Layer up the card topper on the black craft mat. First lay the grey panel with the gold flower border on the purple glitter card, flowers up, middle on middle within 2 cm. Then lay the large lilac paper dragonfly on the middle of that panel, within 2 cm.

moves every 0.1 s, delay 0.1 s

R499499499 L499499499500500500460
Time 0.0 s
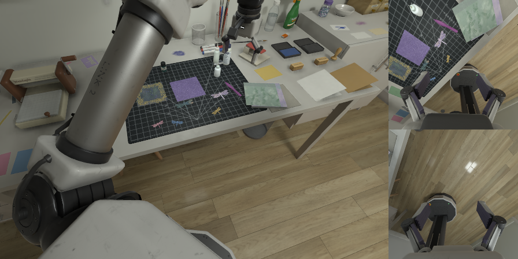C554 R639592328500600500582500443096e595516265 L537593398500600500582500443096e493516335

L493501501501498503460
L483505504503496507460
L469511509505494511460
L458515514505494513469
L450518517505494513500
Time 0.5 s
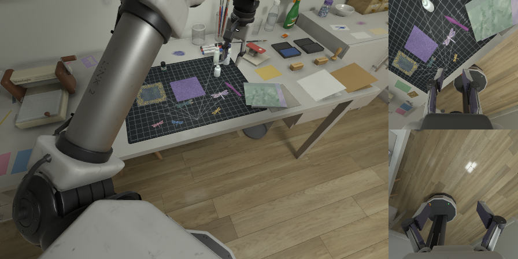C554 R639592328500600500582500443096e595516265 L529596401490599504585511448031e492516336

L446520518505494513500
L446519518506494513500
L446520518506493514500
L447520518505493514500
L447521519505493513500
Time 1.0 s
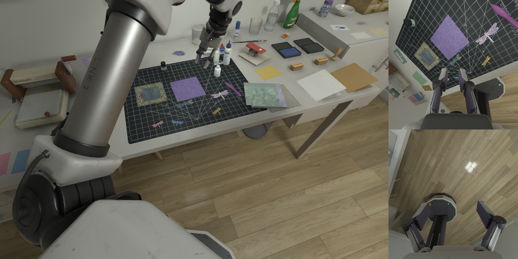C554 R639592328500600500582500443096e596516265 L503605410468594509585533459024e485519343

L446521519506494513500
L446522518506494514500
L448523517506494514500
L450526517505493514500
L450529517505493514500
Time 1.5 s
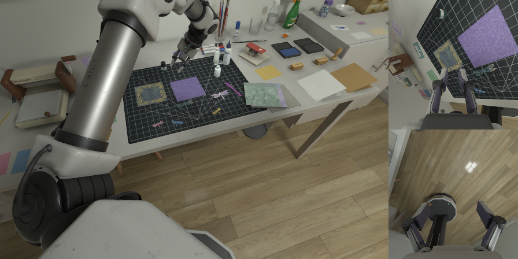C554 R639592328500600500582500443096e596516265 L478617419448584512580553472024e476527352

L452531517506494513500
L453534516506494513500
L456536515506494513500
L460537513506494514500
L467536511505494513500
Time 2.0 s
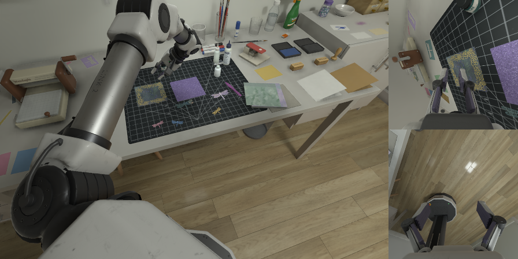C554 R639592328500600500582500443096e596516265 L456633428430570511569571485024e471546361

L476531507504496510500
L486524504
L494514500
L498506499501500500500
L500500498
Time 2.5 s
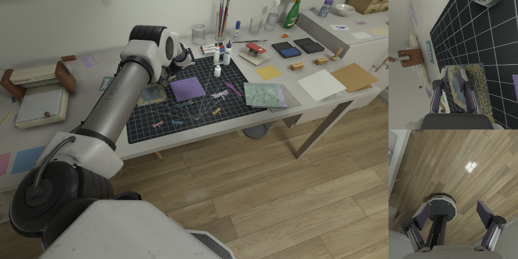C554 R639592328500600500582500443096e596516264 L447646431422562511561579491024e472564364

hold
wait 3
L500497498
L500497497
L500497497
hold
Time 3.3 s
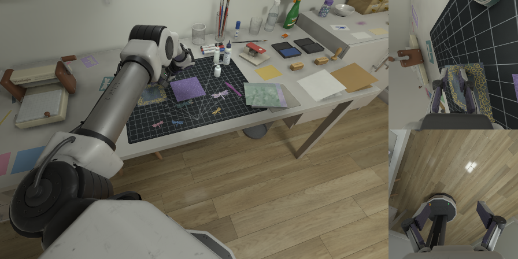C554 R639592328500600500582500443096e596516265 L447646431422562511561579492024e472564364

hold
hold
L499503498
L497507497
L493506491500500501500
L489503485
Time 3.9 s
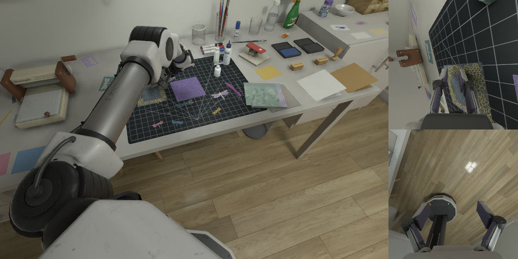C554 R639592328500600500582500443096e596516265 L446647430422562511561579492023e471565364

L484501479500500502500
L482500475500500502500
L481500472500500502500
L482499469500499502500
L481499466500499502500
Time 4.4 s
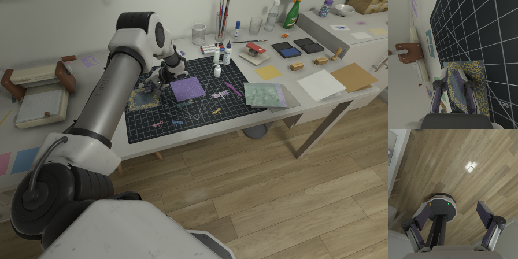C554 R639592328500600500582500443096e596516265 L439648420420559512559581492023e467556364

L482499464500499502500
L484499461500499502500
L487499458500499502500
L491499457500500502500
L496499456500500502500
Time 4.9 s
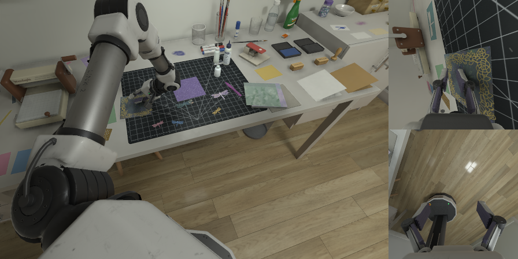C554 R639592328500600500582500443096e596516265 L432648402419557512556582493023e459547363

L503499456500499502500
L508499456500499502500
L512499458500499503500
L513500459
L513500462500499502500
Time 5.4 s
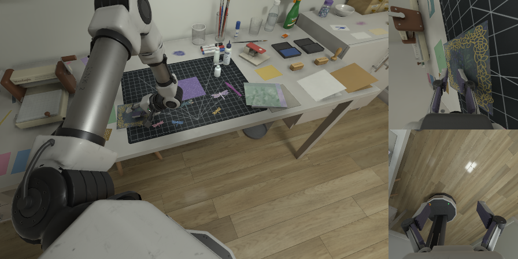C554 R639592328500600500582500443096e596516265 L435648381416554512553584493023e461543362

L512500464
L510499467499499502500
L510499469499499502500
L509500473500499502500
L508500477
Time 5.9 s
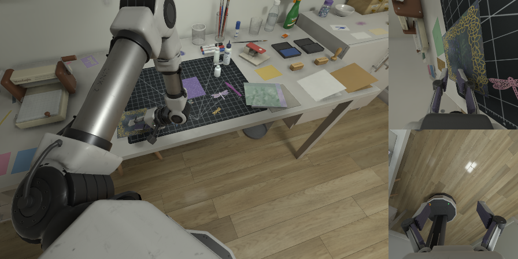C554 R639592328500600500582500443096e596516265 L440648365415551512550586493023e475542359

L504500486
hold
hold
hold
L498491505
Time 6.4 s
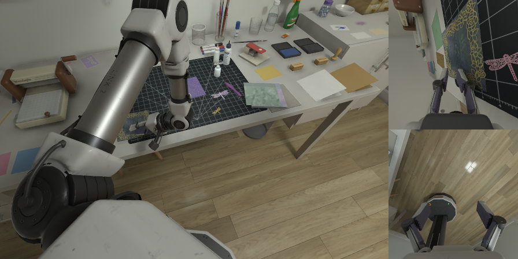C554 R639592328500600500582500443096e596516265 L442648360414550512550586494023e481542357

L497484513
L493486530
L490494544
L488499551
L490501547
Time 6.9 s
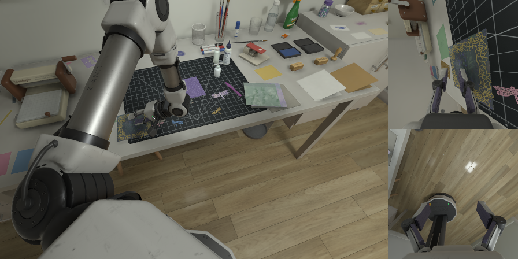C554 R639592328500600500582500443096e596516265 L439644374415551511550586494024e472539359

L493507531
L497513513501501501500
L499511492
L500504476
L502501462
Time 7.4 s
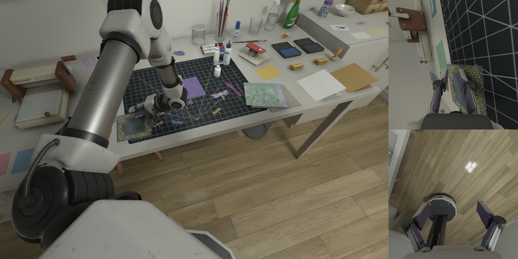C554 R639592328500600500582500443096e596516265 L437648382414550511549587494023e467544361

L505500455
L510500453
L512500454
L513499459
L510499466
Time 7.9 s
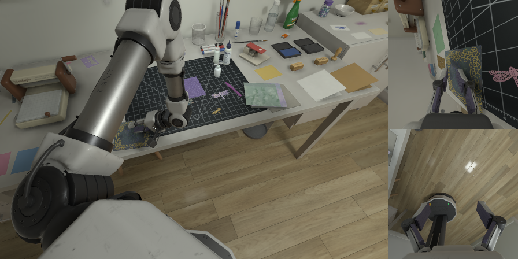C554 R639592328500600500582500443096e596516265 L441648362414550513549587494023e478542358

L506500478
hold
L500500498
hold
hold
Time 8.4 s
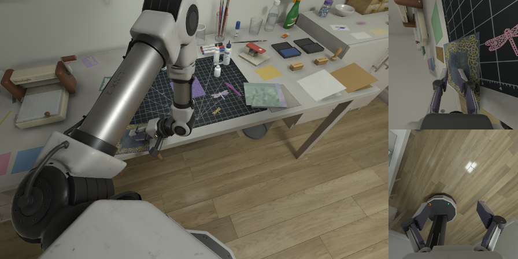C554 R639592328500600500582500443096e596516265 L443648354414550512549587494023e487542355

L498492504
L496485509
L492487519
L489496526
L491507522
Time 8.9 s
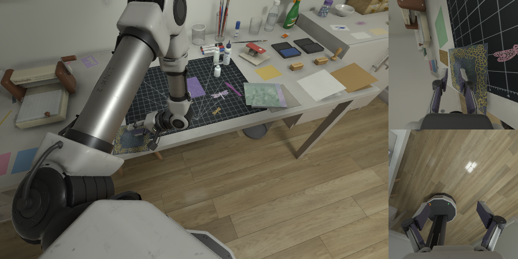C554 R639592328500600500582500443096e596516265 L441644360414550511550586494024e481538356

L496513511
L501510496500495500500
L503504486500489500500
L503501481500485500500
R499499498 L503500481500486500500
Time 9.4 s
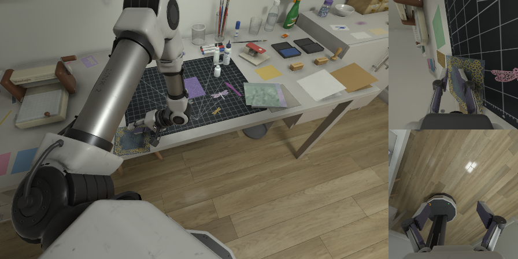C554 R639592328500600500582500443096e596516265 L440648361413550503550587498023e477542358

L502500487500490500500
hold
hold
hold
L501492493501504505500
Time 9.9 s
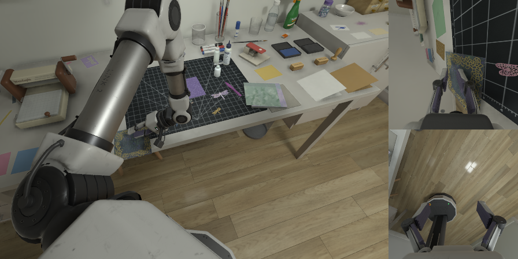C554 R639592328500600500582500443096e596516265 L441648357414550493550587504023e477543358

L503486485502509510500
L504486470503513515500
L504492456503515517500
L503497447503516518500
L502501446503516518500
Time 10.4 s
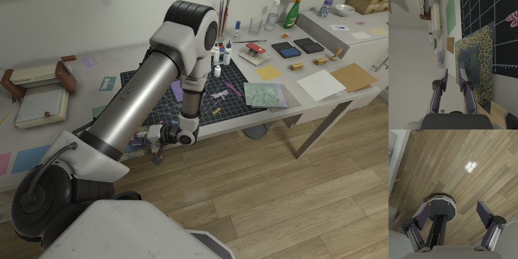C554 R639592328500600500582500443096e596516265 L443644344406531512531595500024e497547351

L501510449503515518500
L500518457502514518500
L498522481502512514500
L496521505501509510500
L494515518501504506500
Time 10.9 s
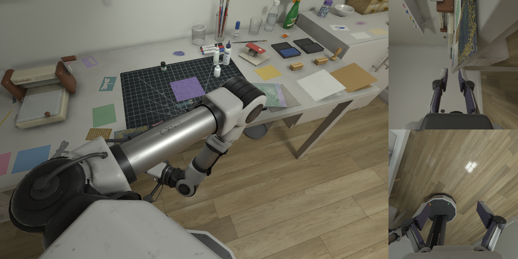C554 R639592328500600500582500443096e595516265 L443650327407503536503600500024e524578331

L495507517500501502476
L497501510
hold
hold
hold
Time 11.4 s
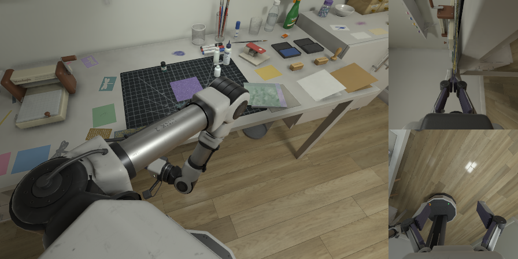C554 R639592328500600500582500443096e596516265 L442653333408500538500600500000e518584338

hold
hold
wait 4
L499500500
hold
hold
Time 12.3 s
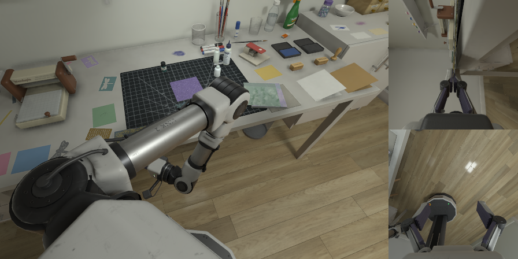C554 R639592328500600500582500443096e596516265 L442653333408500538500600500000e518584337

hold
L502490500
L507479502
L517468508
L527464514499500500500
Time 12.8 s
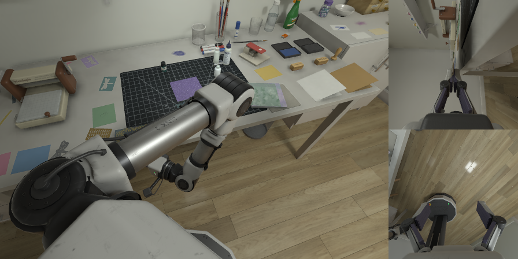C554 R639592328500600500582500443096e596516265 L443648333408501539501600500000e520580336

L533468524497499500500
L535477533495498499500
L533487542494498498500
L530493547494498498500
L527497549494499498500
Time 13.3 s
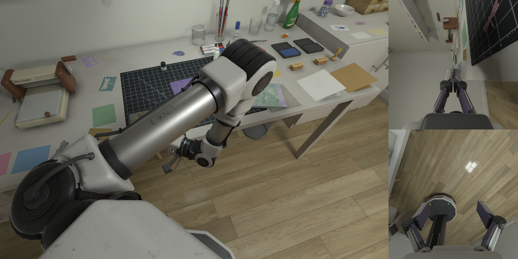C554 R639592328500600500582500443096e595516265 L459636349407505535503600492000e523557331

L526498550494499499500
L526498550494499499500
L526498550494499498500
L526499550494500498500
L526499551494500498500
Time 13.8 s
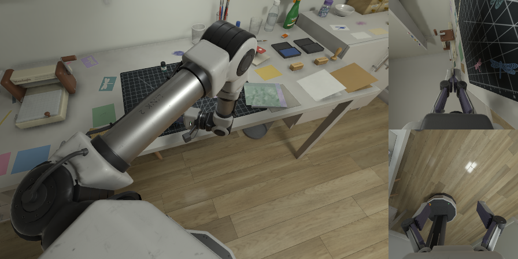C554 R639592328500600500582500443096e595516265 L473635373406512531507598482000e514552339

L526499550494499498500
L526499550494499498500
L525501550494499498500
L525503549494500499500
L522508543495500499500
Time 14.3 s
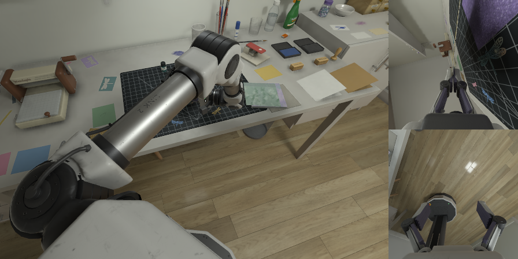C554 R639592328500600500582500443096e595516265 L486635398405519525511595472000e509560345

L519511535
L512513524499501500500
L507512514
L502509506
hold
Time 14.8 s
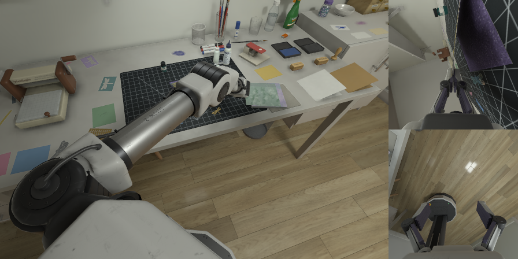C554 R639592328500600500582500443096e595516264 L494640411405521524512594468000e507580347

hold
hold
hold
hold
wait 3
L498497499500499497516
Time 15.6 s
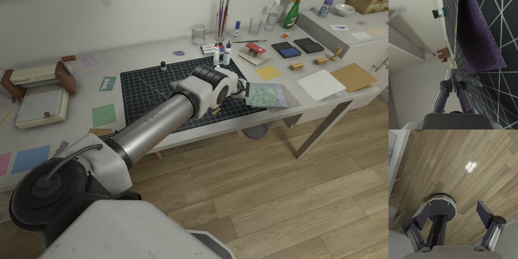C554 R639592328500600500582500443096e595516265 L494641412405520525511594468000e507582347

L498496500501499493534
L495497501501497485500
L493501500501496478500
L493505498501494471500
L494509494501494468500
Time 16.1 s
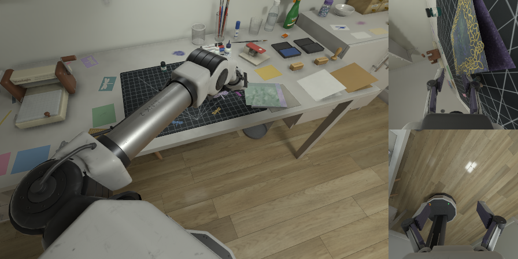C554 R639592328500600500582500443096e595516264 L492641412411540522533589470040e505572349

L495509492500493467500
L496508490500494468500
L497505489500494470500
L498503489501495474500
L499500492500496484500
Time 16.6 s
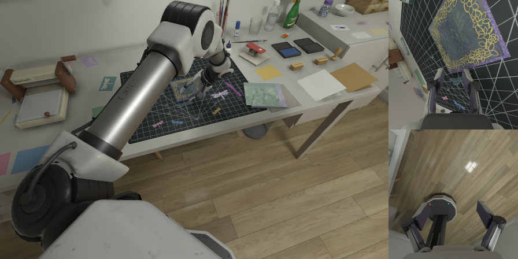C554 R639592328500600500582500443096e596516265 L491645409437577515573564476040e495548352

L499499496500498493500
L500499499
hold
hold
L503494500500508501500
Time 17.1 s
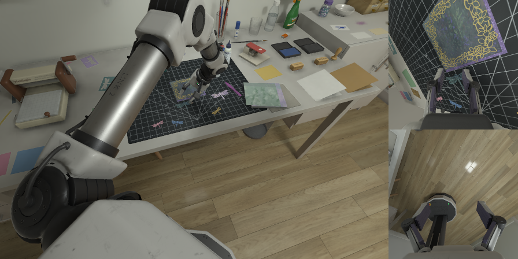C554 R639592328500600500582500443096e595516265 L490645407449585514582553479040e490542353

L508489502501517501500
L518486506502526501500
L527487509502532501500
L535491511502534501500
L538494512502535501500
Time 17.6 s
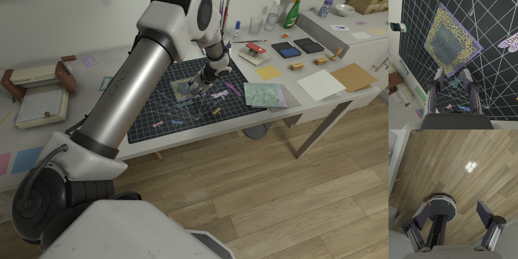C554 R639592328500600500582500443096e596516265 L498641411456584533568555452040e493536349

L540496513502535501500
L540497513502535500500
L541499513502535500500
L541500513502535500500
L539502512502535501500
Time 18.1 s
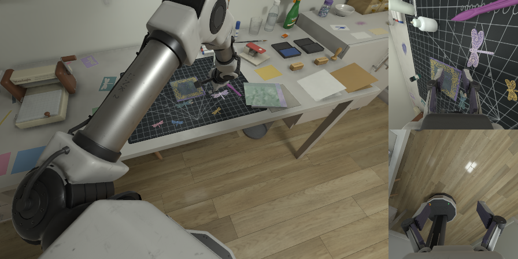C554 R639592328500600500582500443096e595516265 L518640417481582554529557424040e499535345

L535503511502536500500
L529506508502536500500
L522507506502534500500
L514508503502526500500
L507508502501518499500
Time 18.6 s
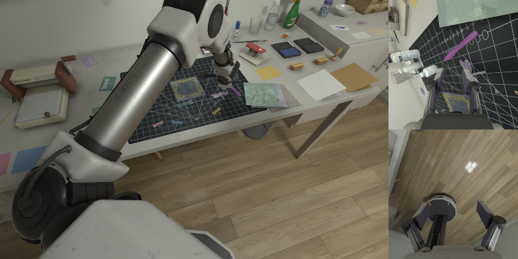C554 R639592328500600500582500443096e595516265 L533643422513580558482560422040e498538347

L503505500501509499500
L500502500
hold
L498499498500500500500
hold
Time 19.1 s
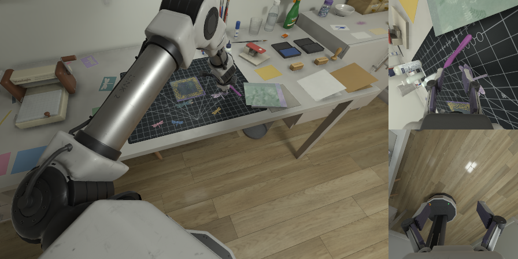C554 R639592328500600500582500443096e595516265 L535645423520580557473561425040e496540349

hold
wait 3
L498500497
hold
hold
hold
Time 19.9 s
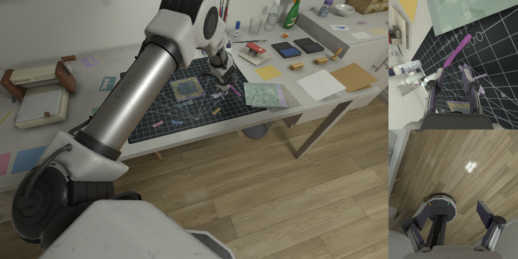C554 R639592328500600500582500443096e595516265 L535645423520580557473560425040e496540349

L499504497
L500509495500498500500
L501508493500490500500
L502503490500480500500
L505502486500474500500
L507501482500472500500
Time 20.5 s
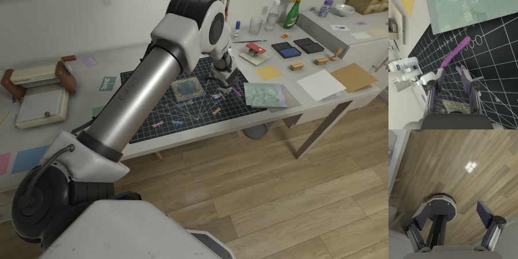C554 R639592328500600500582500443096e596516265 L536647421513580559483560422039e500542347

L508501479500472500500
L509501477500472500500
L510501476500472500500
L511500475500472500500
L512500474500472500500
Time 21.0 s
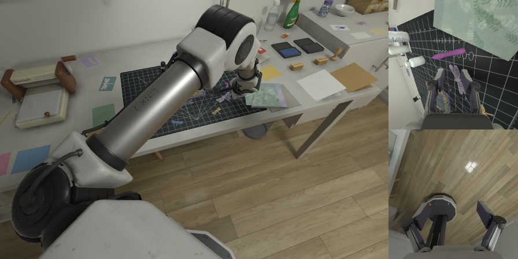C554 R639592328500600500582500443096e595516265 L540647412485580559520561423039e513546338

L512500474500472500500
L511500475500472499500
L511500475500472499500
L510500476500473500500
L509500477500473500500
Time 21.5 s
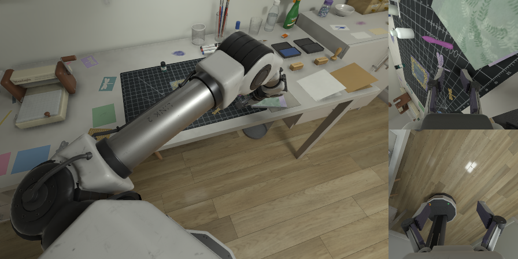C554 R639592328500600500582500443096e595516265 L546647400460580545553560441039e522555332

L506500480500472500500
L504500483500473500500
L501500490500483500500
hold
L497499499500499499500
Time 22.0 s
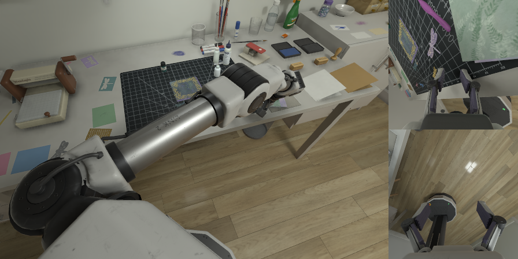C554 R639592328500600500582500443096e595516265 L550647391445580525573561468039e524571331

hold
L497499500500500500500
hold
hold
hold
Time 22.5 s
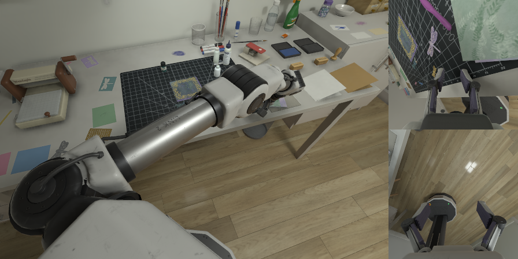C554 R639592328500600500582500443096e595516265 L550647391445580524573560468039e524571332

L497494502500509500500
L496488505501518500500
L493482512501528500500
L490482519501532500500
L486485528500535500500
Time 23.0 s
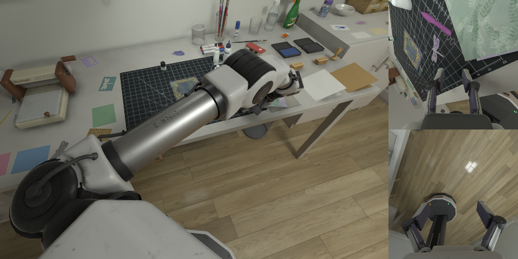C554 R639592328500600500582500443096e595516265 L549644393451579535565561454040e524559330

L484490533500536500500
L483495536500536500500
L484498535501536500500
L485501532501536500500
L487503529501536500500
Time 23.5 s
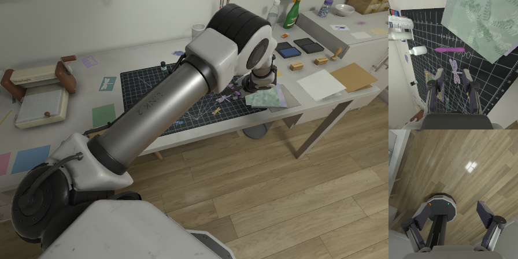C554 R639592328500600500582500443096e595516265 L542640409479579557527561426040e515542334

L490506523501535500500
L492508517501534500500
L495509510501528500500
L497508505500520500500
L498505501500510499500
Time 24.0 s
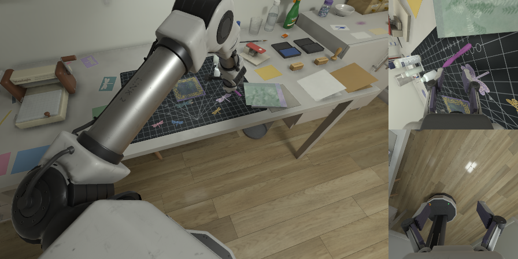C554 R639592328500600500582500443096e596516264 L538643419514579560482562423040e501539345

L499501499501504499500
hold
hold
L498499499500500500500
hold
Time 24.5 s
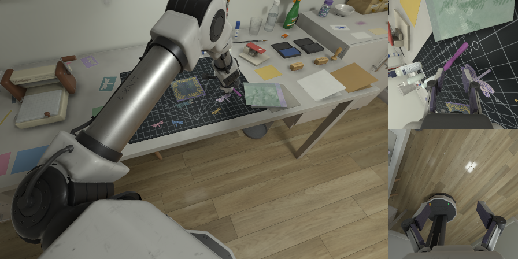C554 R639592328500600500582500443096e595516265 L538645420520579559475562426040e499540347

hold
hold
L499505498
L500509498500499500500
L500508497500492500500
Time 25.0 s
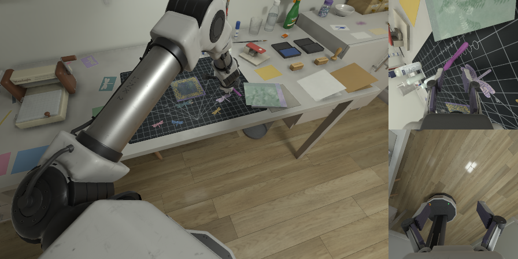C554 R639592328500600500582500443096e595516265 L538646420520579558475562425040e499540347

L501504495500485500500
L502503494500481500500
L503502492500481500500
L503501491501480500500
L503500490500480500500
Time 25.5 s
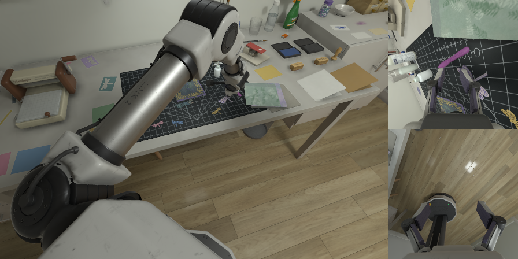C554 R639592328500600500582500443096e595516265 L539647418504579561494562421039e505544344

L503500490500480500500
L503500491500480500500
L503500491500480500500
L503500492500481500500
L502500492500481500500
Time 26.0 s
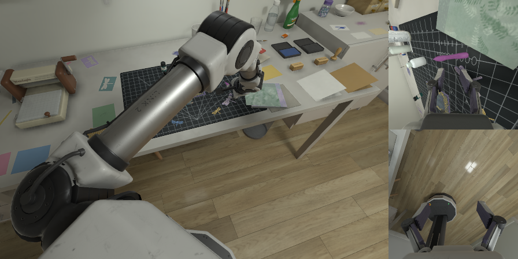C554 R639592328500600500582500443096e595516265 L541647414483579559521562424039e513548339

L501500493500482500500
L500500495500488500500
hold
hold
hold
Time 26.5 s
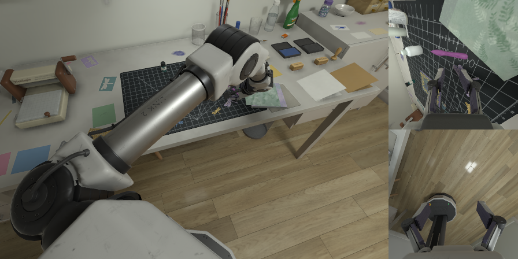C554 R639592328500600500582500443096e595516265 L541647412472579555536562430039e516553338

L499500496501492500500
L500500493501484500500
L501500490500480500500
L501499490500483499500
L500494494500496499500
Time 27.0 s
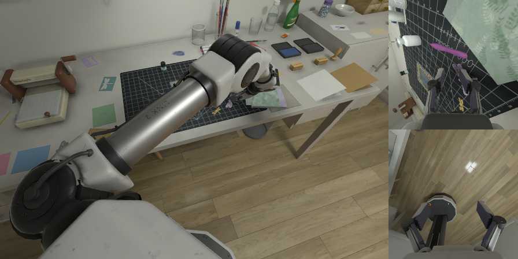C554 R639592328500600500582500443096e595516265 L542647410461579548549562438039e518558337

L499489499500513500500
L499486508500528500500
L498489514500536500500
L498494516500539500500
L498498515500539500500
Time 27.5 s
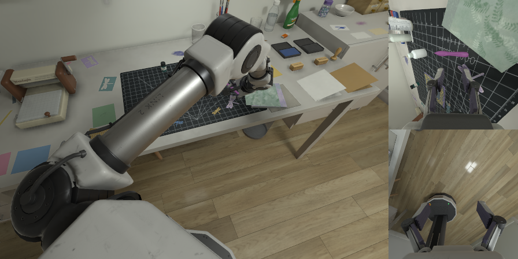C554 R639592328500600500582500443096e595516265 L542644412476579557531562428040e516548336

L499502510500536500500
L499504504500529500500
L500503500500517499500
L499501499500507499500
hold
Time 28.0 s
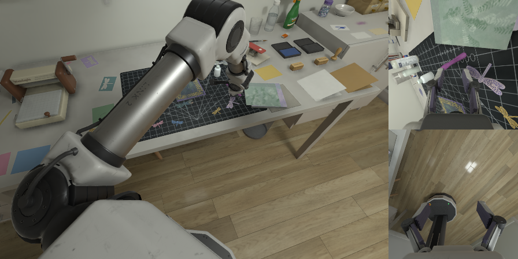C554 R639592328500600500582500443096e596516265 L542645416509579561489562422040e507541341

hold
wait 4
L499499499
hold
hold
hold
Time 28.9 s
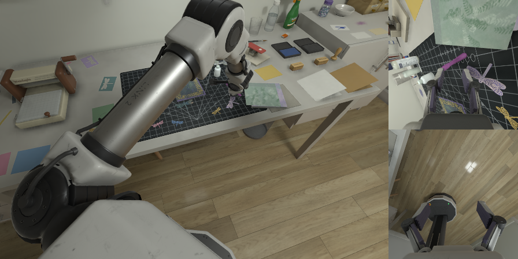C554 R639592328500600500582500443096e595516265 L542644416509579561489562422040e507541342

L498505500
L498510501500498500500
L498509497500489500500
L498503491500478500500
L499502486500471500500
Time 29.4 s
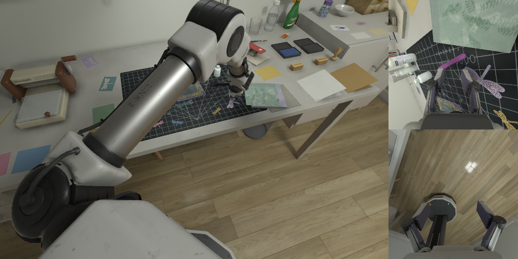C554 R639592328500600500582500443096e596516265 L542647417503579562496562421039e508544342

L500501482500469500500
L501500478500469500500
L501500476500469500500
L502500475500469500500
L502500476500469500500
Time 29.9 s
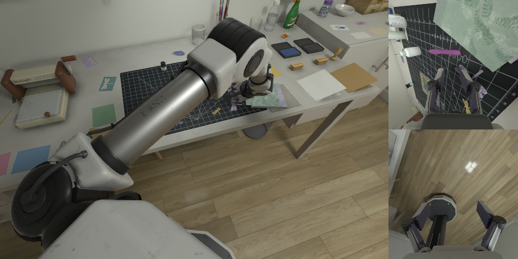C554 R639592328500600500582500443096e595516265 L542647407472579555536562430039e517549335

L502500475500469500500
L502500475500471500500
L502500475500479500500
L502500477500487500500
L502500479
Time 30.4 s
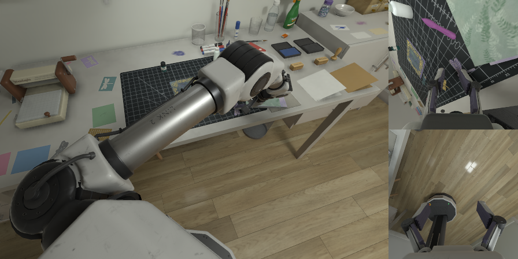C554 R639592328500600500582500443096e595516265 L544647396451579538563562452039e522558332

L503500482
L503499484
L502499487
L500499492
hold
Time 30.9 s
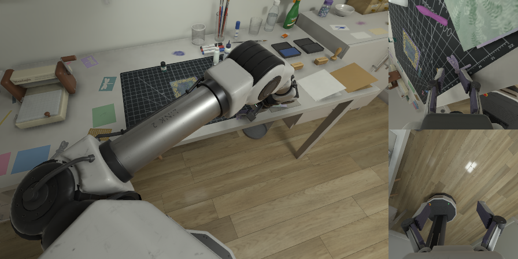C554 R639592328500600500582500443096e595516265 L546647388450578537564562454039e525556327

L499500499
hold
hold
L497492504500505500500
L495486509500510500500
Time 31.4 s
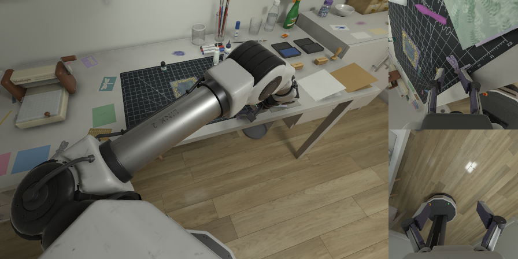C554 R639592328500600500582500443096e595516265 L546647388450579537564562454039e526556327

L492488519500515500500
L490496524500517500500
L491506520500515500500
L496511510500511500500
L499509499500501500500
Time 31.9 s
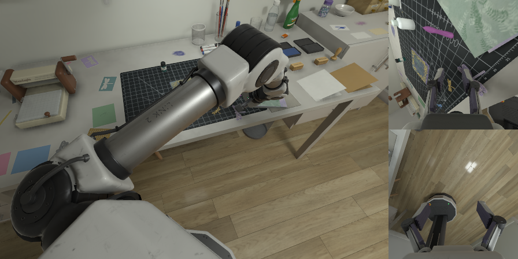C554 R639592328500600500582500443096e595516265 L543646396460579547551562440040e523549329

L500504492500491500500
L499502490500484500500
L500501489500484500500
L499500492500489500500
hold
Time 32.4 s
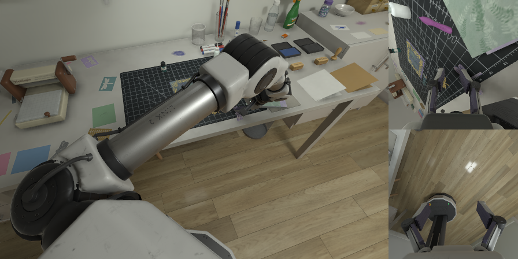C554 R639592328500600500582500443096e595516265 L543647393453579540560562449039e523554329

hold
L499500499
hold
L499499499500498498500
L498492498498490492500
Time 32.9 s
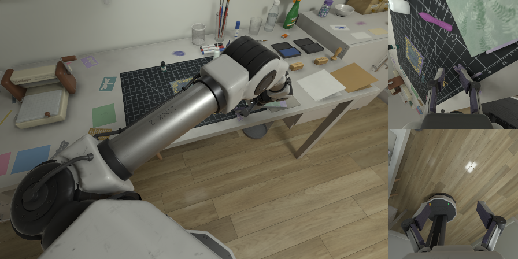C554 R639592328500600500582500443096e595516265 L543647393452579539561562450039e524555330

L498486494495481484500
L503487482493472476500
L509495469492466471500
L512505465491463468500
L510512470490464469500
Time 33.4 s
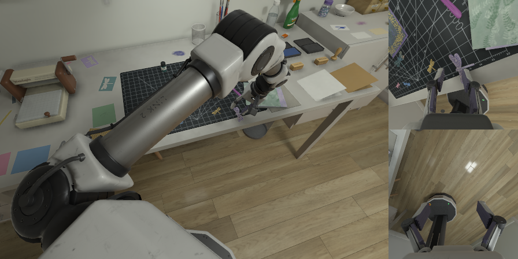C554 R639592328500600500582500443096e595516265 L546644385471594516592532477040e519545331

L505515481492470475500
L501514491494479482500
L499511496497489490500
L499507498
hold
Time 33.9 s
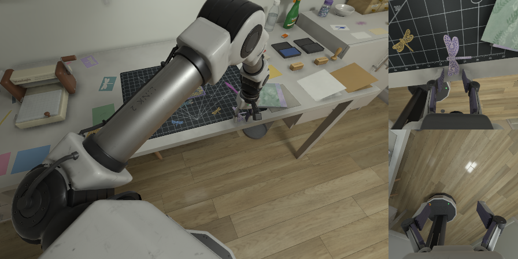C554 R639592328500600500582500443096e595516265 L548651378500600501599500513040e513539334

L499502499
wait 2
L499500499
L499499499500500500490
hold
L499499499500501500494
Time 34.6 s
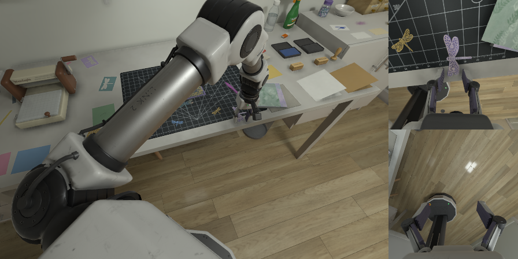C554 R639592328500600500582500443096e595516265 L548651378500600500599500513035e513539335

hold
hold
hold
L499500499500500500496
hold
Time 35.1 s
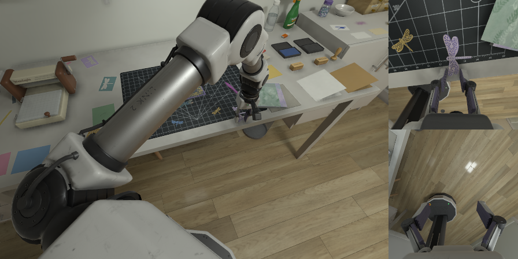C554 R639592328500600500582500443096e595516265 L548651378500600500599500512027e513539335

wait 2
L494493503
L487487508500499500500
L473486518500498500500
L461491526499498500500
L453496533499497500500
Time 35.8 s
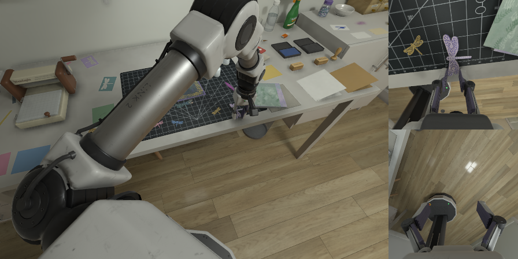C554 R639592328500600500582500443096e595516265 L543647381500600500599500513026e509536337

L452498534499497500500
L451498534499497500500
L451498534
L451498535500498500500
L451498534500497501500
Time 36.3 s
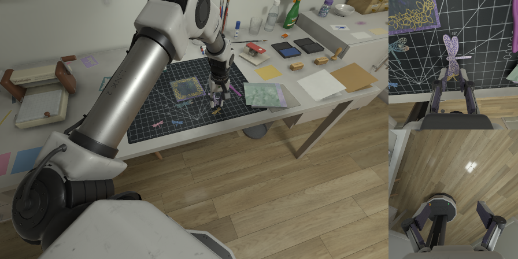C554 R639592328500600500582500443096e595516265 L520646398501600498599499517026e490536350

L451498534500497501500
L452499533500497501500
L456500531500497500500
L463502526
L475506517500499501500
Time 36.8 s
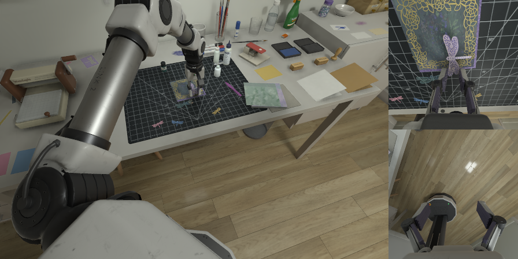C554 R639592328500600500582500443096e596516264 L497646414502600496598499522026e472541359

L486508510500499501500
L495507503
L498504500
hold
hold
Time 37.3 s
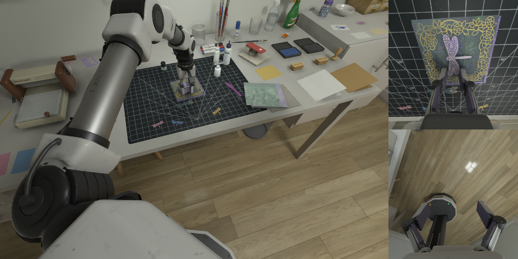C554 R639592328500600500582500443096e596516264 L490649419501600496597500524026e468547362

hold
hold
L501499499
L502498499
hold
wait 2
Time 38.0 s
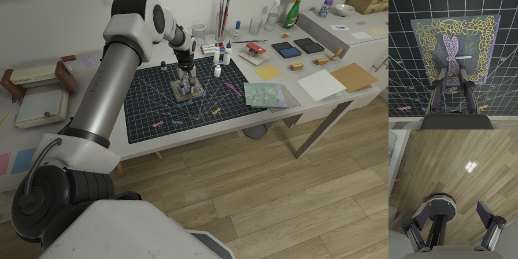C554 R639592328500600500582500443096e596516264 L490649419501600496597500524026e468547362

L500499498500500500510
hold
hold
hold
L500497499
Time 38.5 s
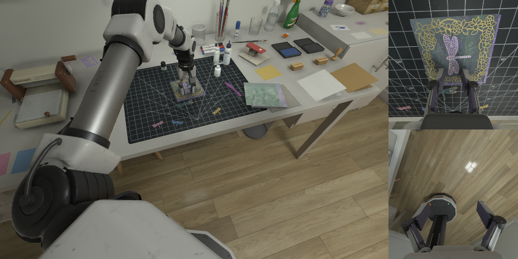C554 R639592328500600500582500443096e596516264 L490649419501600496597500524036e468547362

L500490497
L501481496
L501469492
L501462490
L502461488
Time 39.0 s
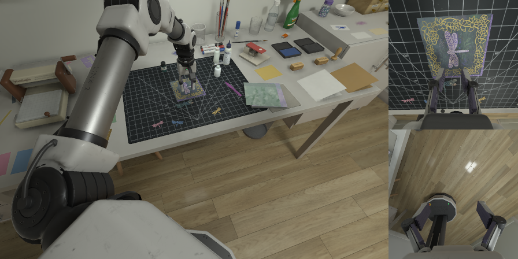C554 R639592328500600500582500443096e596516264 L491641418501600496597500524036e467542360

L502465488
L502471489
L501479491
L501488494
L500495497
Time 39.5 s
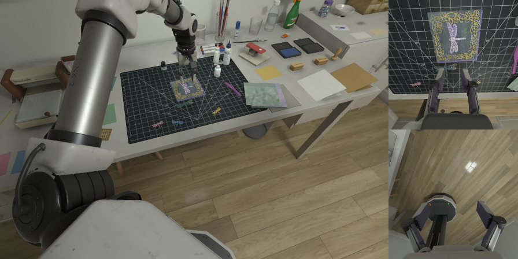C554 R639592328500600500582500443096e596516265 L492627413501600496597500524036e463529355

hold
hold
hold
hold
hold
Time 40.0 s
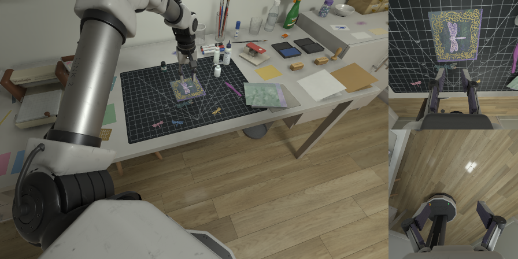C554 R639592328500600500582500443096e596516265 L492627413501600496597500524036e463528355

hold
hold
hold
hold
hold
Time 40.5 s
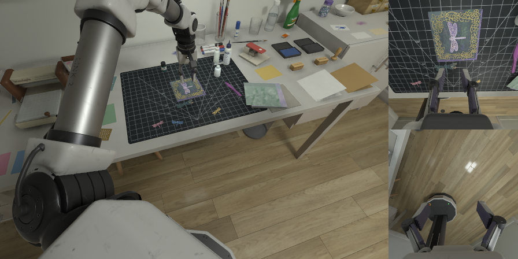C554 R639592328500600500582500443096e596516265 L492627413501600496597500524036e463528355

done
